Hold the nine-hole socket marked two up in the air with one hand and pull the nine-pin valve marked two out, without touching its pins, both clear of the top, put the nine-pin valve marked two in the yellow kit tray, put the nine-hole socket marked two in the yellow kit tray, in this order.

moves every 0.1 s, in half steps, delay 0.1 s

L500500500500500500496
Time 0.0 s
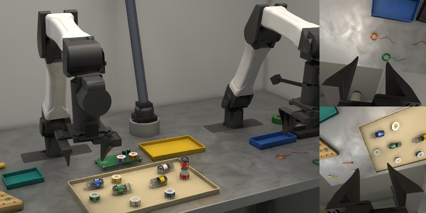C518 R457616501501600502593498537075 L592619556498600500592501539075

L486498491494508502500
L465494477484520503495
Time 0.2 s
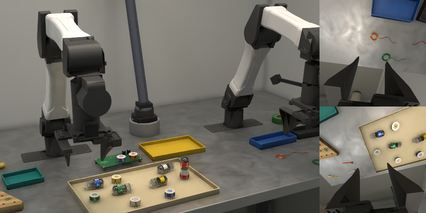C518 R457616501501600502593498537075 L592619556498600500592501538071

L438492462474534505500
L412492453466548507496
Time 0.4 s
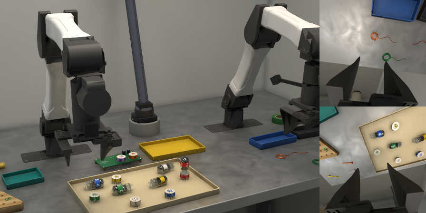C518 R457616501501600502593498537075 L591620555498600499593502537066

L392484446460556510500
L386480445458558512500
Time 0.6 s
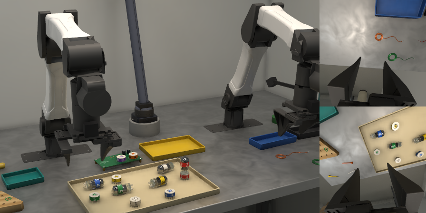C518 R457616501501600502593498537075 L585620553496600495596505527062

L388480446458558512500
L392482450460558512500
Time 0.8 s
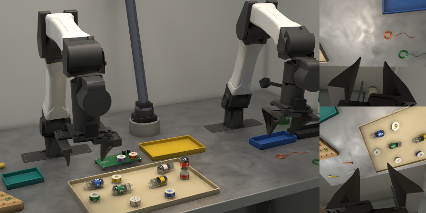C518 R457616501501600502593498537075 L577619550493599488599509514062

L392484454460558510500
L390486454460558510500
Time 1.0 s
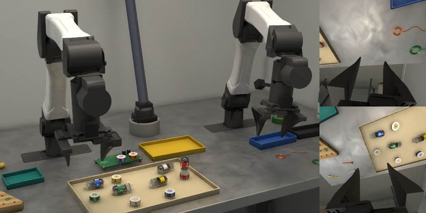C518 R457616501501600502593498537075 L568619547487597481599512497062

L388484454460558510500
L388484454460556510500
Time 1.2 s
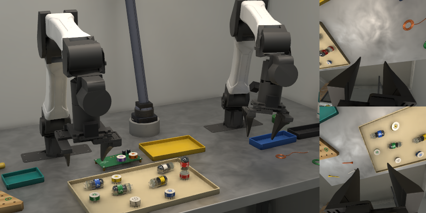C518 R457616501501600502593498537075 L562619545484596477598513487062

L386484453462556512500
L386486455462556512500
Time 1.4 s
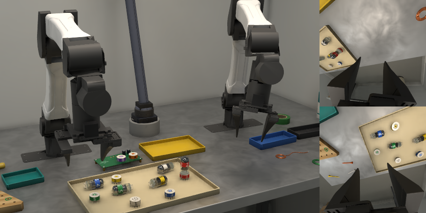C518 R457616501501600502593498537075 L554619542479594473596514474062

L384490455464556511500
L386498457466556511500
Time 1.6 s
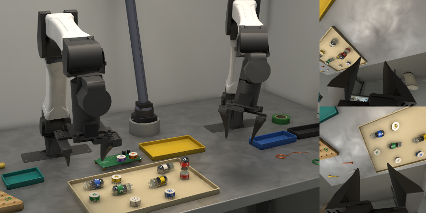C518 R457616501501600502593498537075 L546618539474592469592514462062

L388492452466556511500
L388482444464556509500
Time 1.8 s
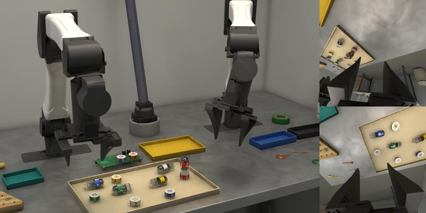C518 R457616501501600502593498537075 L539618537468589466586512451062

L388480442462556510500
L384484443462558512500
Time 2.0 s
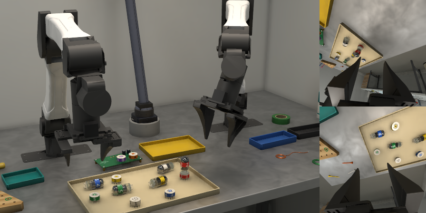C518 R457616501501600502593498537075 L532617535463586465580510440062

L390498450462558512500
L405518468468558511500
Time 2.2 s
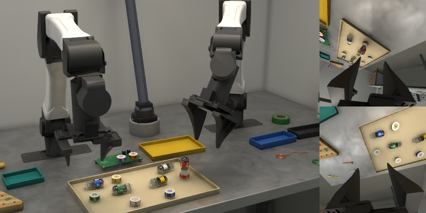C518 R457616501501600502593498537075 L524616532457582463572507431062

L427530481476552507500
L454540492484542505500
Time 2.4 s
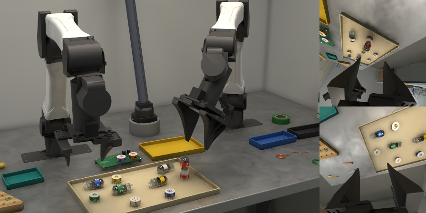C518 R457616501501600502593498537075 L518616530450578463563503422062

L474544503
L488542506500518500500
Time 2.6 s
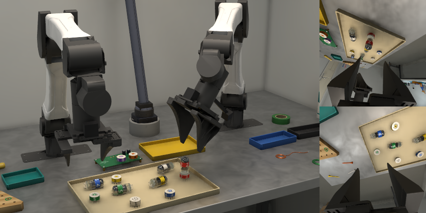C518 R457616501501600502593498537075 L515617529446576464556500417062

hold
L492524504
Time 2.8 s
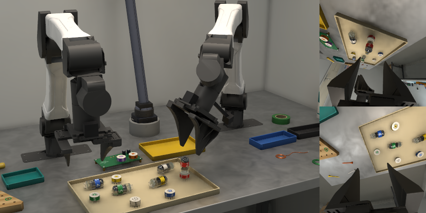C518 R457616501501600502593498537075 L515619530446576465553500415062

L492522502504506500500
L494522504
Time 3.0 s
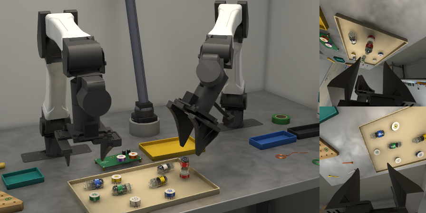C518 R457616501501600502593498537075 L515619529445576465553499415062

hold
hold
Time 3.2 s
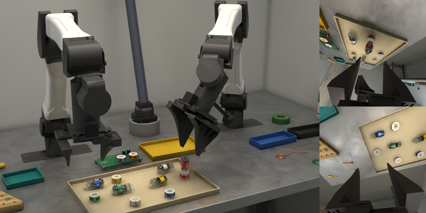C518 R457616501501600502593498537075 L515619529445576466553499415062

hold
L492518502500504500493
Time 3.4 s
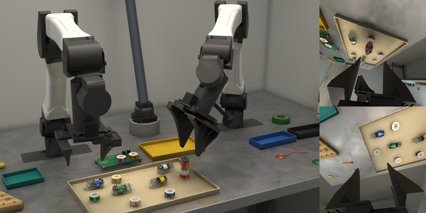C518 R457616501501600502593498537075 L515619529445576466553500415062

L480514499490502504500
L468514497482498509494
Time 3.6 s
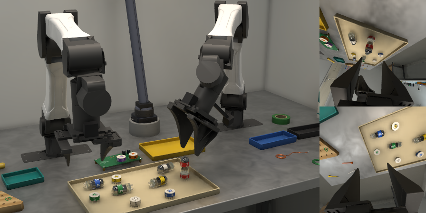C518 R457616501501600502593498537075 L515619529445576466553500415055

L462542502482500511500
L464556505484500511493
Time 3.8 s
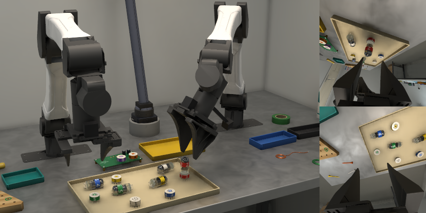C518 R457616501501600502593498537075 L513623530445576465552499415049

L476548501486500511500
L488534496490498508500
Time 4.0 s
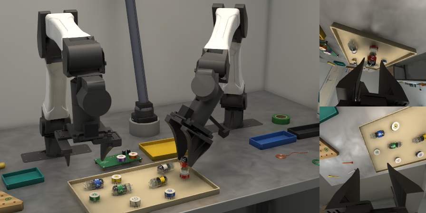C518 R457616501501600502593498537075 L511629532444575465552499414042

L494516496494498506500
L494504498498498504500
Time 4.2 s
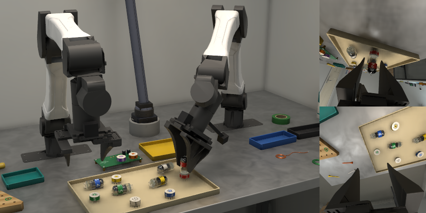C518 R457616501501600502593498537075 L511632532443574464552498415042

hold
hold
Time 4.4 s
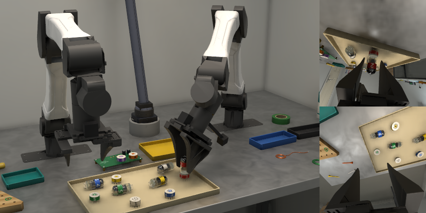C518 R457616501501600502593498537075 L511632532443573463552498415042

hold
L506480506493502516500
L514460505485504529500
L516452511483504535500
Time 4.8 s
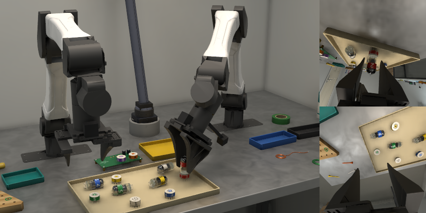C518 R457616501501600502593498537075 L511632532443573463552498415042

L518444507483500535500
L510446498483500527500
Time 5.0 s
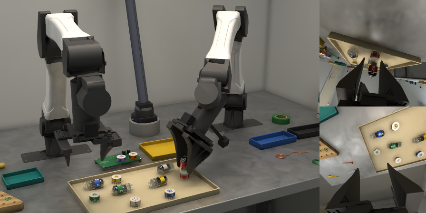C518 R457616501501600502593498537075 L513633534439570463552500415042

L498460498489500516500
L494478502
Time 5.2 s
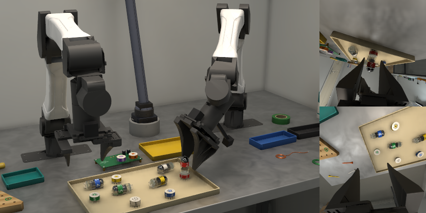C518 R457616501501600502593498537075 L515629534435565460553500415042

hold
hold
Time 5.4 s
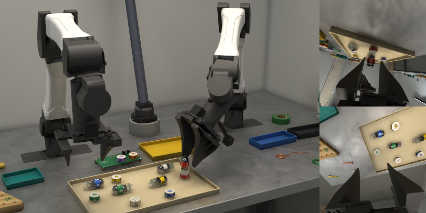C518 R457616501501600502593498537075 L515628533434563459552499415042

L490498504502496490500
L482504503503494476500
L480502499
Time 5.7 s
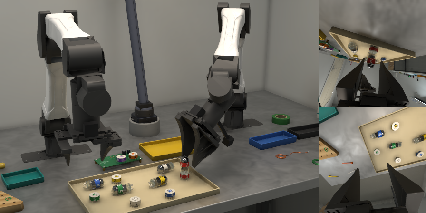C518 R457616501501600502593498537075 L515628533434563459552499415042

L478494495501496482500
hold
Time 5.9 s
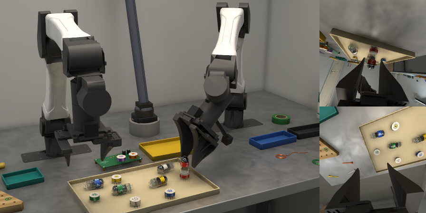C518 R457616501501600502593498537075 L512628534438567459552496415042

hold
hold
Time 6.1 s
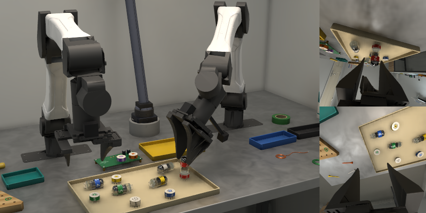C518 R457616501501600502593498537075 L511627533439567458552494415042

hold
hold
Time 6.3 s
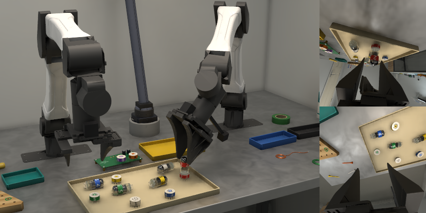C518 R457616501501600502593498537075 L511627533440568458552494415042

hold
L514522491512498492500
L524534489515498485500
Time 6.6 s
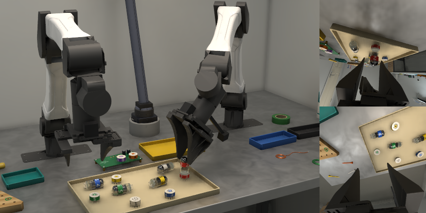C518 R457616501501600502593498537075 L511627534440568458552494415042

L521534483
L517526485510498488500
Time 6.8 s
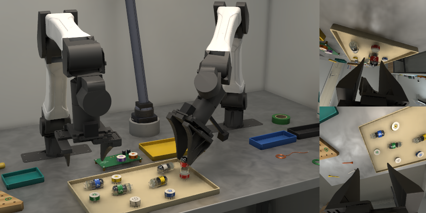C518 R457616501501600502593498537075 L512628533441569459553495415042

hold
L514508491502500494500
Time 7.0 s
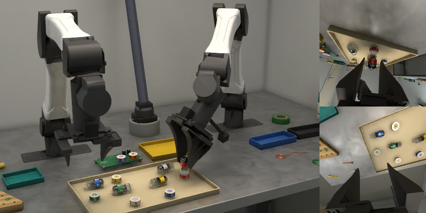C518 R457616501501600502593498537075 L512630532442572461553496415042

hold
L510502488498500496500
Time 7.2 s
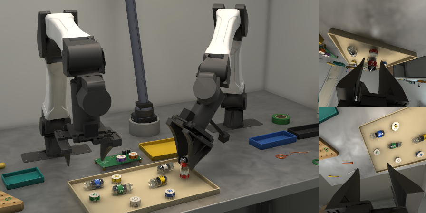C518 R457616501501600502593498537075 L513631533443573462553497415042

hold
hold
L508502488498500496474
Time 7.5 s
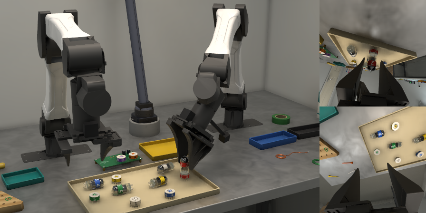C518 R457616501501600502593498537075 L513631532443573462553497415042

L508500488
L506500488
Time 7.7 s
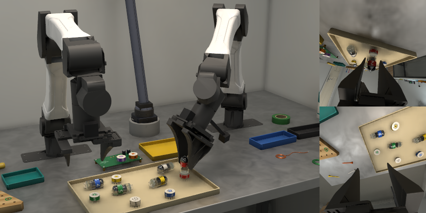C518 R457616501501600502593498537075 L513631532443573462553497415026

L506498488498500498491
hold
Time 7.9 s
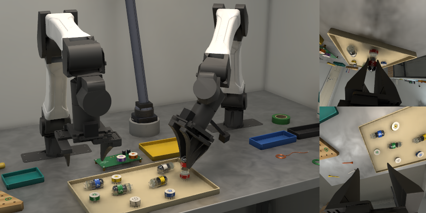C518 R457616501501600502593498537075 L513631532443573462552497415021

hold
R512496508501508486493 L506482492498498500500
R525492513501514474487 L504466498500496504500
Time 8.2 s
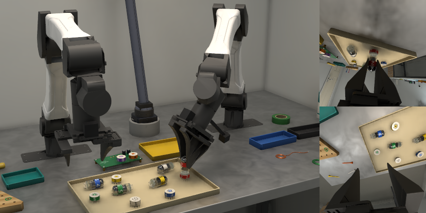C518 R457616501501600502593498537075 L513631532443573462552497415021

R539488522503518464500 L502454502508488512500
R545480528502522458493 L498444504519478521500
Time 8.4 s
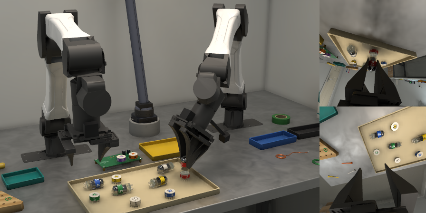C518 R457617501503600503593496537062 L513630533443573462553497415021

R549470528502522456500 L496436502525470531500
R553464528500522454500 L496430500530464539500
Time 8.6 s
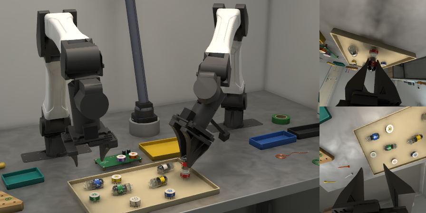C518 R459617504509599505594489533055 L513630533443574463555500416021

R551466530502522454500 L494432500534460543500
R551470532502522456500 L492434504536458543500
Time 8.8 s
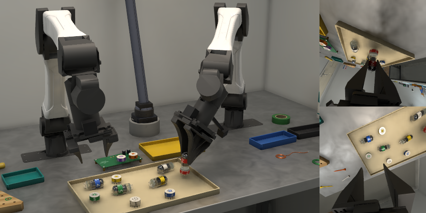C518 R462616506518598505594481529055 L514627533442572463560508421021

R551472534504520456500 L492434504536458543500
R555472532504520456500 L492434504534460543500
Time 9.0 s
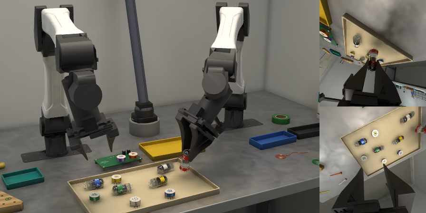C518 R465614508527596506593473525055 L514625533439571463566519428021

R557472532502520456500 L494438504532460543500
R557472532502520456500 L496440504532460543500
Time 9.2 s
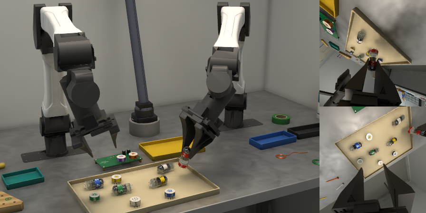C518 R468614511534594506591465521055 L514623533437569464571530436021

R559470532502518456500 L498440506532460543500
R563468533502516456500 L498442508532460543500
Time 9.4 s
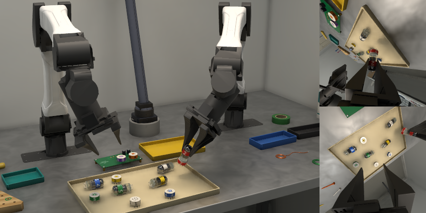C518 R471613514542591506589458517055 L514622534436567463573540445021

R563468531504516456500 L496444510532462543500
R561470532504516456500 L496448512532462543500
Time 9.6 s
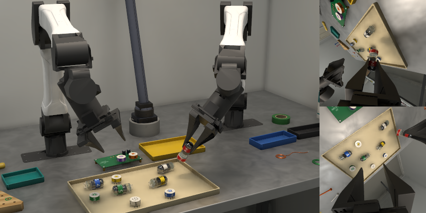C518 R474612516549587505586451513055 L515619533434565462574550455021

R561470534504516456500 L498450512534462543500
R559466534504514456500 L502448512532462543500
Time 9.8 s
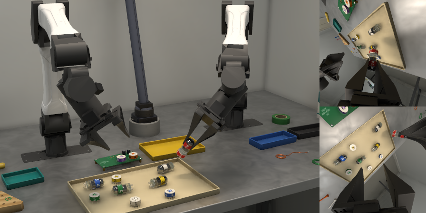C518 R477611519558582504581442508055 L515616534432562461573560468021

R557464534504516454500 L504446510532462543500
R557460532502516454500 L506444510532462541500
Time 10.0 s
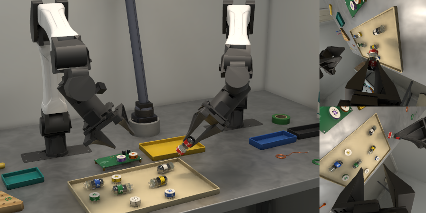C518 R479611521562578504578438505055 L515615535431560460571566477021

R557460530502516454500 L506446512532462541500
R557458530502516454500 L507448514532462541500
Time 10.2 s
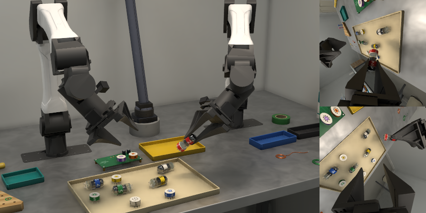C518 R483609524570571501571430501055 L516613535430558458567574491021

R559458528502514454500 L509450516532462543500
R557458526504514454500 L511452516532462543500
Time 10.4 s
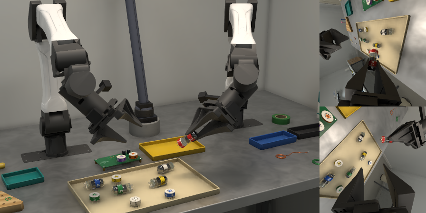C518 R485608526574567500567426498055 L517611536430556457563578499021

R557458526504514454500 L511452514530462543500
R555456526504516454500 L510452512530462541500
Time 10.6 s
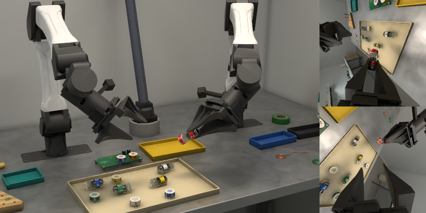C518 R488607528580560498560420495055 L518610537429554455556582511021

R555454526502518454500 L513454514530462541500
R553452524500520454500 L515454513530462541500
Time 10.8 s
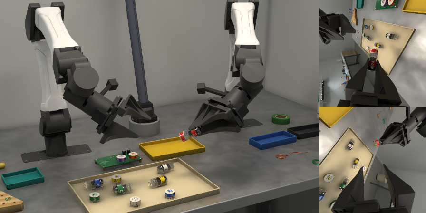C518 R491606531584554496553416492055 L519608538429553453548585522021

R551450520500520454500 L517458515532460543500
R549448518500520454500 L519460515532460543500
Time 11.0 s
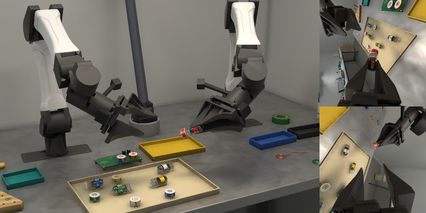C518 R494605533588547493546412489055 L520607539430551451540586532021

R549448516500522454500 L521464515532460541500
R549450514502524454500 L523466515532458541500
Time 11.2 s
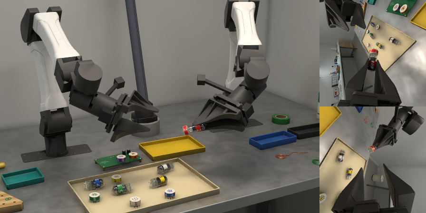C518 R497603536592539491538408487055 L521606541430549448530586541021

R549456514504524454500 L523468513532458539500
R546462510506524454500 L523472513530458539500
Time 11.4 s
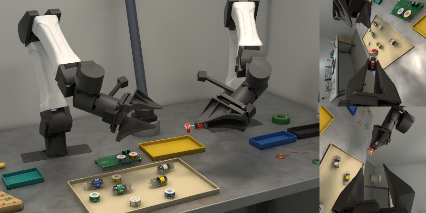C518 R500602538594532488530406484055 L523605542431548446519584550021

R540468506506522456500 L522476509530458537500
R532476505508520460500 L520482507527460535500
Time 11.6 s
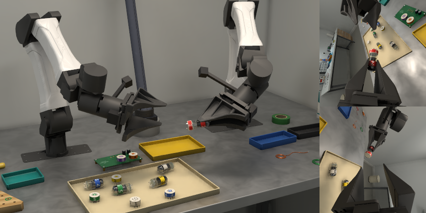C518 R503601540596524485521404482055 L524603544432547444508581558021

R524490503509516470500 L518488503523466529500
R516500505509512480500 L514490501517472521500
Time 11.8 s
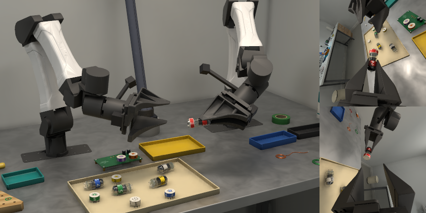C518 R506601542597517483513403479055 L525603545433546442498577564021

R510504506508508488500 L512492500
R504508504508504496500 L510492498504488508500
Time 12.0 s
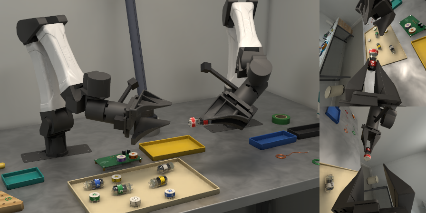C518 R507602542597513481508403476055 L525603546434546440489573568021

R500510502
L508492496498494502500
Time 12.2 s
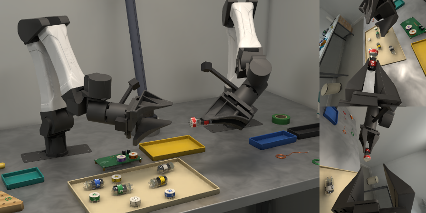C518 R508602543597511480506403475055 L526603546435546440486571569021

hold
hold
hold
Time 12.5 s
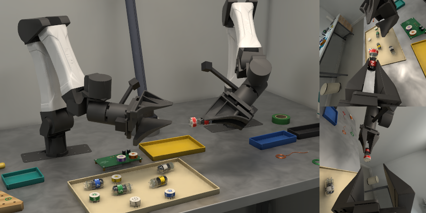C518 R508602543597511480506404474055 L526603546435546440485570570021

R506496490498498494497
R515488477491496486500
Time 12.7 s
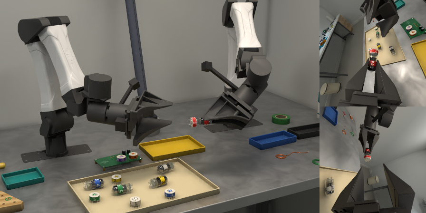C518 R508602543597511480506404474055 L526603546435546440485570570021

R531500475493496486497
R549508476493494486494
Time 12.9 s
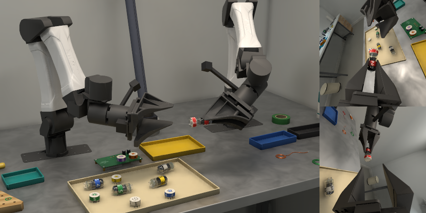C518 R509605541597511480506404474049 L526603546435546440485570570021

R565502485495496486500
R574496497498496488500
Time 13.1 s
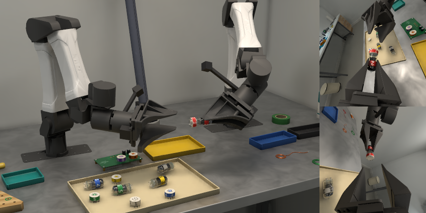C518 R511607539598511481506404473046 L526603546435546440485570570021

R570488509498494490500
R563482511498496490500
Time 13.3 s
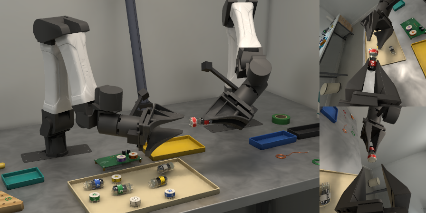C518 R516608540598510483505404473046 L526603546435546440485570570021

R548484506500498492500
R536488503500498494500
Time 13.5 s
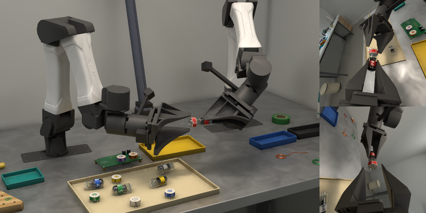C518 R521607542599508485504404474046 L526603546435546440485570570021

hold
R516494493
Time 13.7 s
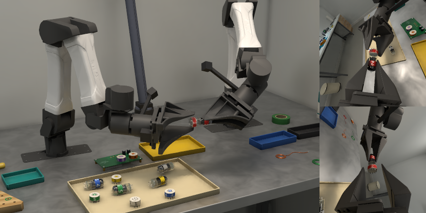C518 R523607542599508486504404474046 L526603546435546440485570570021

hold
hold
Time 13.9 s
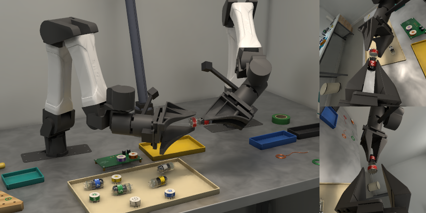C518 R523607542599508487504404474046 L526603546435546440485570570021

hold
hold
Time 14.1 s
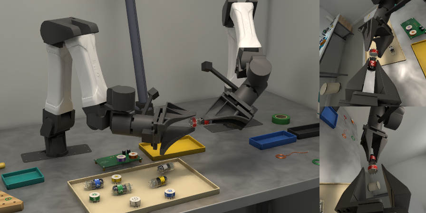C518 R523608542599508487504404474046 L526603546435546440485570570021

R510490496500502496473
hold
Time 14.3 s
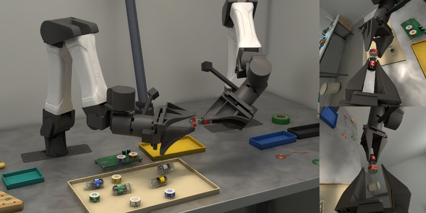C518 R523608542599508487504404474032 L526603546435546440485570570021

R510488496
hold
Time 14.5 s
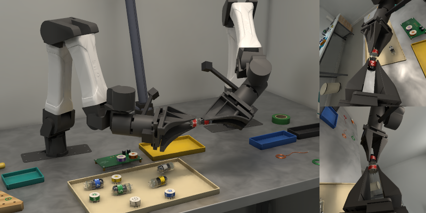C518 R523608542599508486504404474024 L526603546435546440485570570021

hold
R503496480500508498500 L526504497502488496500
R499504466502514500490 L546516496506482492500
R492510454504520504500 L564524491508476488500
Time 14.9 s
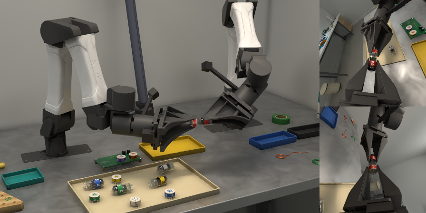C518 R523608542599508486504404474024 L526603546435546440485570570021

R486518449504524506500 L580532487509468484500
R482522443506526506500 L589536482511464482500
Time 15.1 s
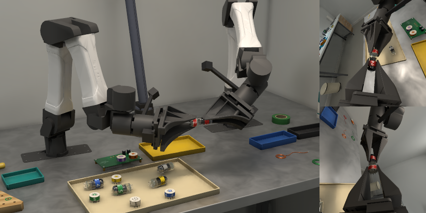C518 R523607541599508486504404474024 L527602546435546439485570569021

R477528437506530508500 L597540480511460480500
R475530433508530510500 L603542478511458480500
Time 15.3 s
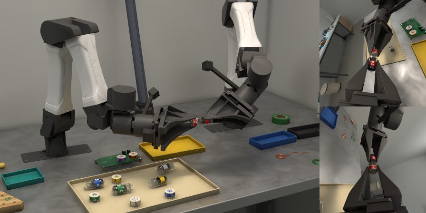C518 R523607541599508486504404474024 L527603546436546439485571569021

R473532431508532510500 L607542476511456478500
L605544476
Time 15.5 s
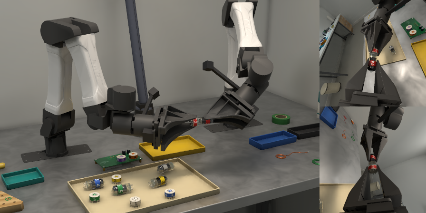C518 R523607541599508485504404474024 L528603546436546439485571569021

L601544476
hold
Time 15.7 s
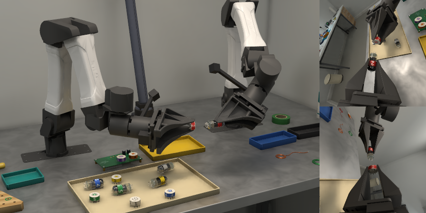C518 R521609534596510475503404473024 L539605542449551431478570568021

hold
hold
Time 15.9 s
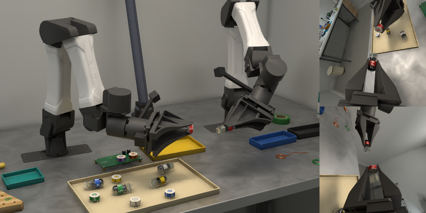C518 R520609533596510474503404473024 L541606541451553430477569568021

L504514510504498496500
R490524498506504508500 L501512514506500496500
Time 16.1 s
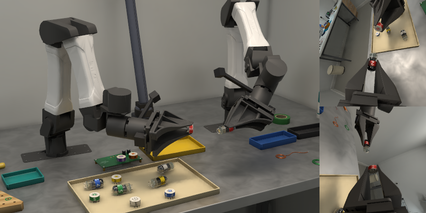C518 R520609533596510474503404473024 L541607541452553430477569568021

R469546517505498520500 L486516539518504493500
R439570536503492536500 L467520567534510491500
R410578552500488550500 L450524598546516488500
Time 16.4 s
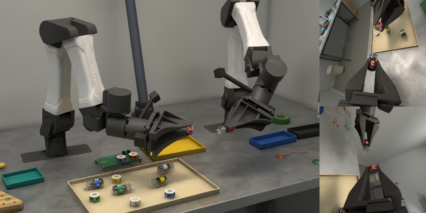C518 R520610533596511474503404473024 L540607542452554431478568569021

R388564557494482558500 L435524619553520486500
R388536551488478561500 L431524623557522486500
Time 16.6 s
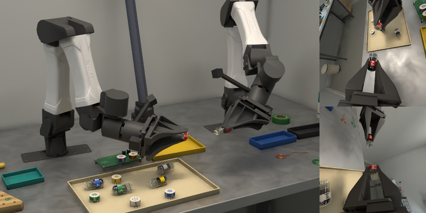C518 R515615536595520475512405471024 L538609547451560437480562575021

R390526542485476565500 L433526621559520484500
R386536543487478571500 L435534619559518484500
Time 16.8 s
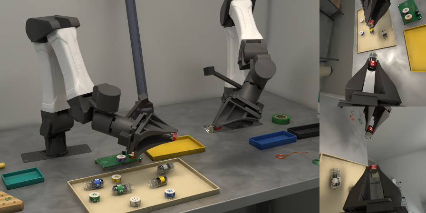C518 R507614538592529475524405478024 L531611556449570450487551585021

R382542541487480573500 L439542619557518484500
R377546539487480573500 L445558624557516484500
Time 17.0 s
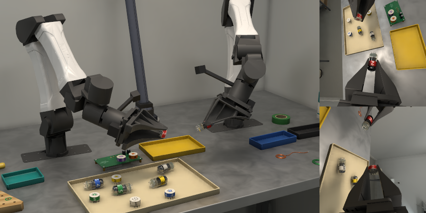C518 R502614539590537475534407483024 L526612562448576460493543590021

R375546539485482573500 L451568624557516486500
R389540536483482573500 L454562606556518488500
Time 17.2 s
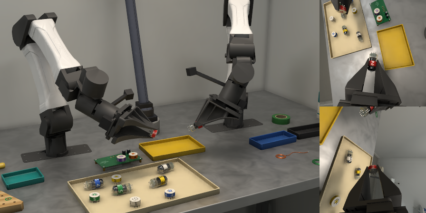C518 R495615540585547475546412489024 L521616570449581473500531595021

R409526532477482569500 L459554586556520490500
R437510521474484557500 L470548559550520490500
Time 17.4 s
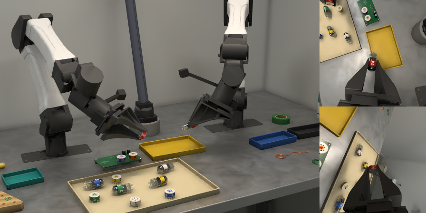C518 R488617542578558476558419493024 L517619577449584484506522597021

R460500508476488545500 L479534533538518492500
R480494503481492529500 L484508509518512497500
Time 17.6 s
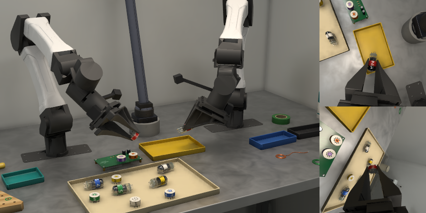C518 R484617544571567476569427500024 L515624583451587499511508599021

R490492496487496515500 L488494496
R496492492
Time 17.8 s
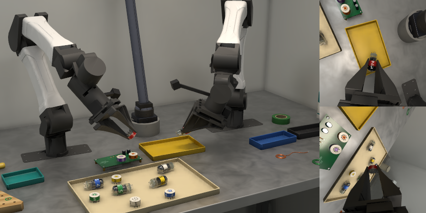C518 R482617544566571475574433505024 L514626584453588507514500599021

R498492494
hold
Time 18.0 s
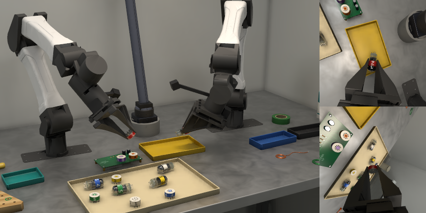C518 R481617544564572474576435506024 L514626584454588507514500599021

hold
R488500494493498518500 L480512493492502506500
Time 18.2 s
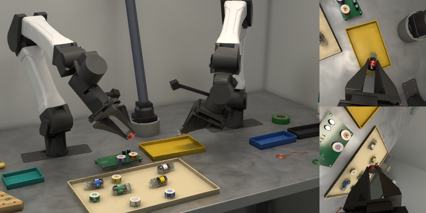C518 R481617544564572473576435506024 L514626584454588507514499599021

R476510495489498534500 L470530489488498510500
R472514493484496549500 L462546492487498515500
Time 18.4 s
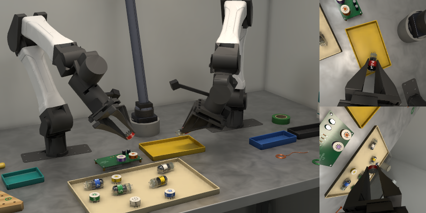C518 R481618544563573473577437507024 L513626584453588506515501599021

R472514491480496559500 L464558503491498514500
R474512489479496565500 L472552509496498512500
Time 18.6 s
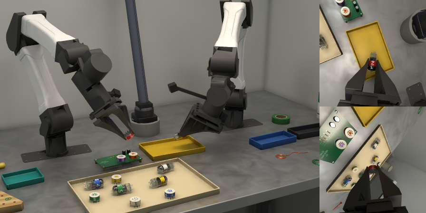C518 R480618544556578472582444510024 L511630584452588504515504599021

R473508487477494567500 L480540509498500510500
R475502485475494567500 L486524509500500506500
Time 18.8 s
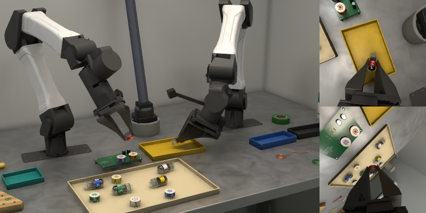C518 R480619544544584469590459515024 L510635585450587503515505599021

R477500487475492565500 L490514508504500504510
R486498489478494555500 L492508508504500504506
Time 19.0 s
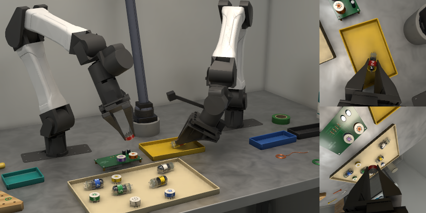C518 R480619544536587467593468518024 L510635585450586503515506599022

R492496490484496543500 L492508510
R496496492
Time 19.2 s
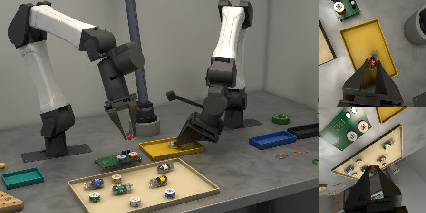C518 R480619544526590464596481522024 L509635585449586502515506599027

R498494494493502514500
R500494496496502506500
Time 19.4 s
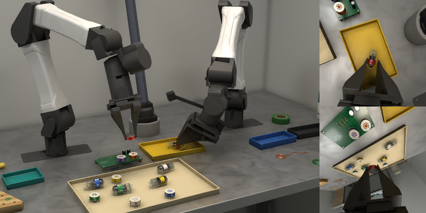C518 R480619543521590462596487523024 L509636585449586502515506599027

hold
hold
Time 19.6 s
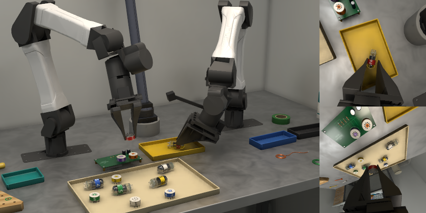C518 R480619543520590462597489523024 L509636585449586502515506599027

L496490506506498502515
L500472506506494500526
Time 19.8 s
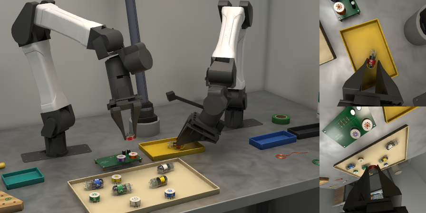C518 R480619543520590462597489523024 L509636585449586502515506599031

L514452507508484498500
R506494500496500502500 L530428509508472496511
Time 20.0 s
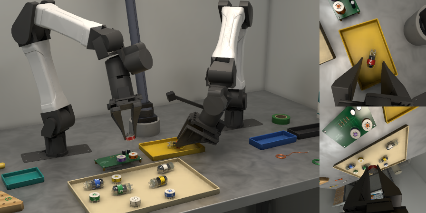C518 R480619543520590462597489523024 L510635586450586503514505599053

R519494519494492504500 L554402504504466498500
R536496543494482506500 L580392501502464500511
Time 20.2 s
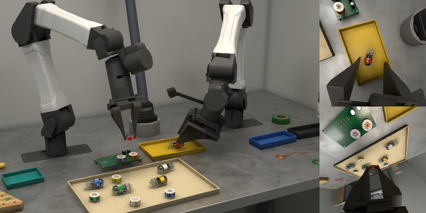C518 R480619543520590462597489523024 L511631587450586502510504599064

R559500576492470506500 L604402490502460500500
R578506599490464506500 L618418485504460500500
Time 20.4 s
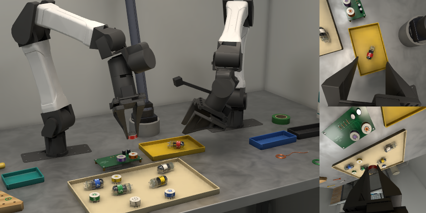C518 R482619547520590462595490529024 L516623585449586495500506600075

R591512614490460504500 L623440481506460502500
R599516616488456500500 L627452475504460502500
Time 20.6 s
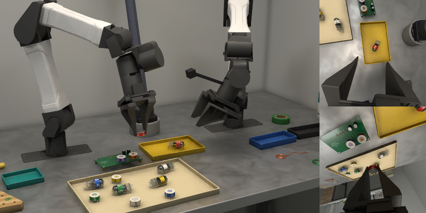C518 R487620555523590463591493540024 L526617582451586488488506599075

R590520600488456500500 L615458471498460502500
R577524579488454500500 L599458472492462502500
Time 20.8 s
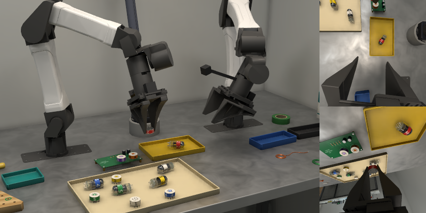C518 R493622565525590466586496551024 L536615579453587483475505597075

R550536552492460502500 L573464475492466500500
R521544529494468506500 L553470480492472500500
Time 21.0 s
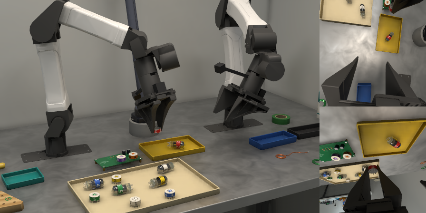C518 R498625571528590467580497560024 L544613577455587478464505593075

R504538512496478508500 L531474485494482500500
R494530504
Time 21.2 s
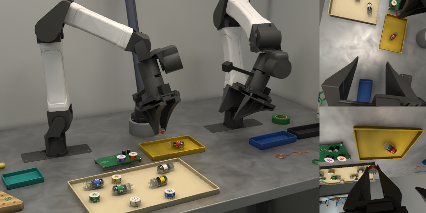C518 R500627573529590468575498566024 L548612576457587474459507591075

L508482490
R492518504500494506500
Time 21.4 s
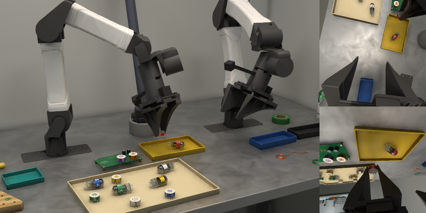C518 R499628573529590468574500567024 L549612576458587473457507590075

hold
hold
R500526510504498500500
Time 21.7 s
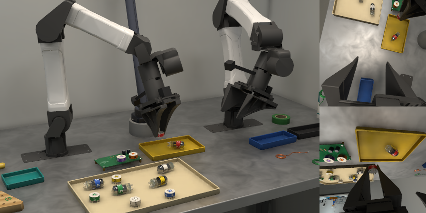C518 R499628573528590468574501568024 L549612576458587473457507590075

R505540514506500498500
R503558516
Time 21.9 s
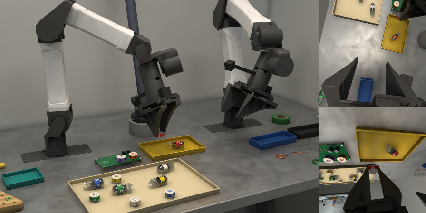C518 R499629573529590468574500568024 L549612576458587473457507590075

R501570518506500500500
R497572518506500502500
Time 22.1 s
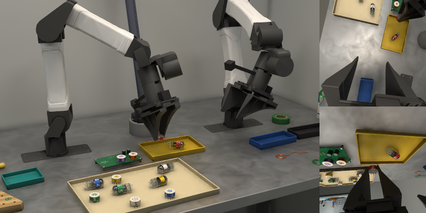C518 R498632573529591469574500568024 L549612576458587473457507590075

R495566518506500504500
R493554514506502504500
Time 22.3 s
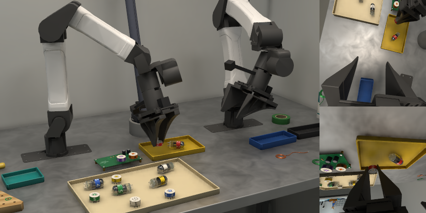C518 R497638574527591469574501568024 L549612576458587473457507590075

R494540510504502504500
R494528508
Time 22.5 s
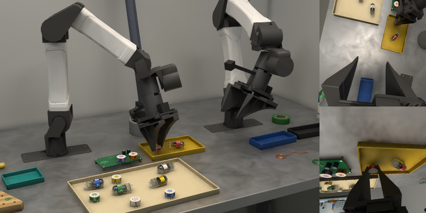C518 R497640574526592470574502567024 L549612576458587473457507590075

R494518508504502502511
hold
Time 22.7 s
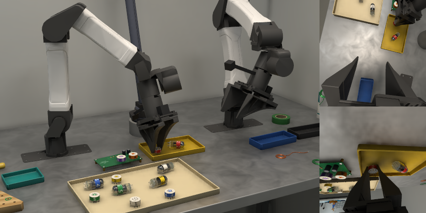C518 R496641574525592470574502567024 L549612576458587473457507590075

R494512508
hold
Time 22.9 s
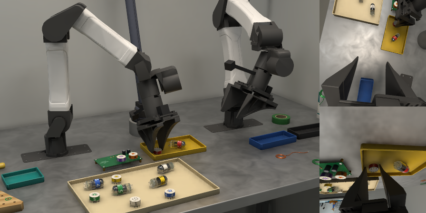C518 R497641574525592470574502567035 L549612576458587473457507590075

hold
hold
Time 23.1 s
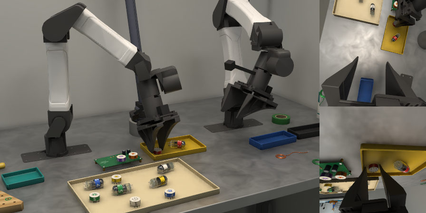C518 R497641574526592470574502567035 L549612576458587473457507590075

R484474497500512506503
R473436485498522508507
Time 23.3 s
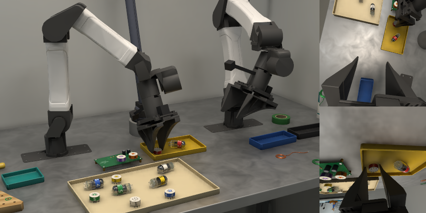C518 R497641574526592470574502567035 L549612576458587473457507590075

R461400472498530508500
R458372460498532504518
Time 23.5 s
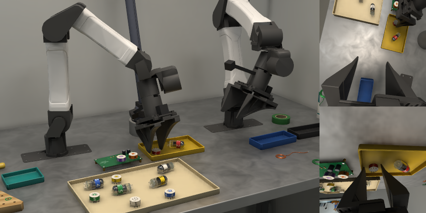C518 R495640574522593469576504565042 L549612576458587473457508590075

R456368442498530500500
R443386428498528500515
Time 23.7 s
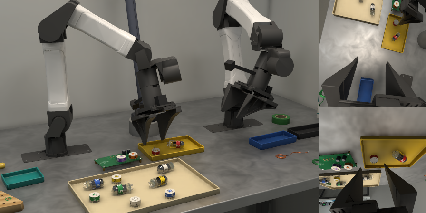C518 R494630572521592468580502560060 L549612576458587473457508590075

R433414419500526502500
R427436415500526502500
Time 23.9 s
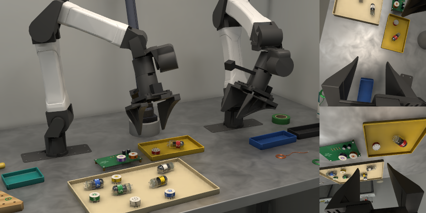C518 R492622567521592467585500553075 L549612576458587473457508590075

R429456421500526504500
R437472434502524504500
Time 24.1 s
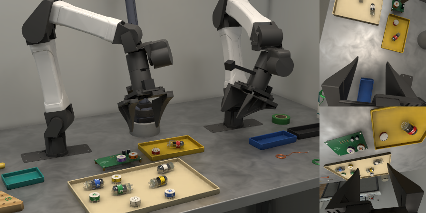C518 R487619560517592465589501546075 L549611576458587473457508590075

R452484454502520502500
R465494469502516502500
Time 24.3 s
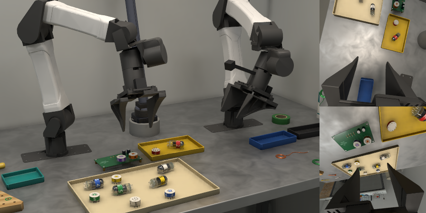C518 R482617553513592463593502538075 L549611576458587473457508590075

R477496485502510500500
R484498495502506500500
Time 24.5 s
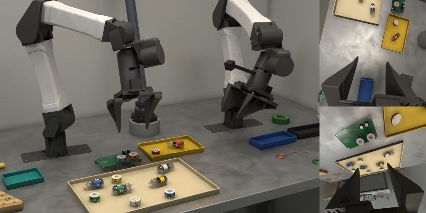C518 R481616552512592462594502535075 L549611575458587473457508590075

hold
hold
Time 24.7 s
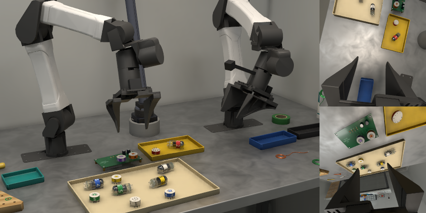C518 R481616551512592462594502534075 L549611575458587473457508590075

hold
hold
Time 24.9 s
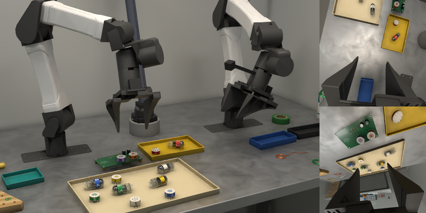C518 R481616551512592462594502534075 L549611575458587473457508590075

hold
hold
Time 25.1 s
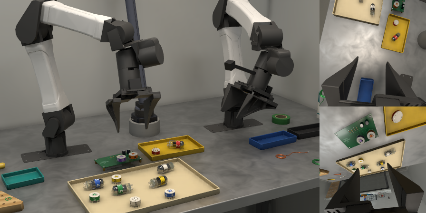C518 R481616551512592462594502534075 L549611575458587473457508590075

hold
hold
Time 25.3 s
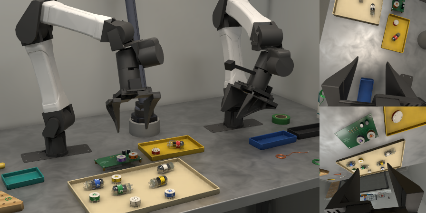C518 R481616551512592462594502534075 L549611575458587473457508590075

hold
hold
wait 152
done
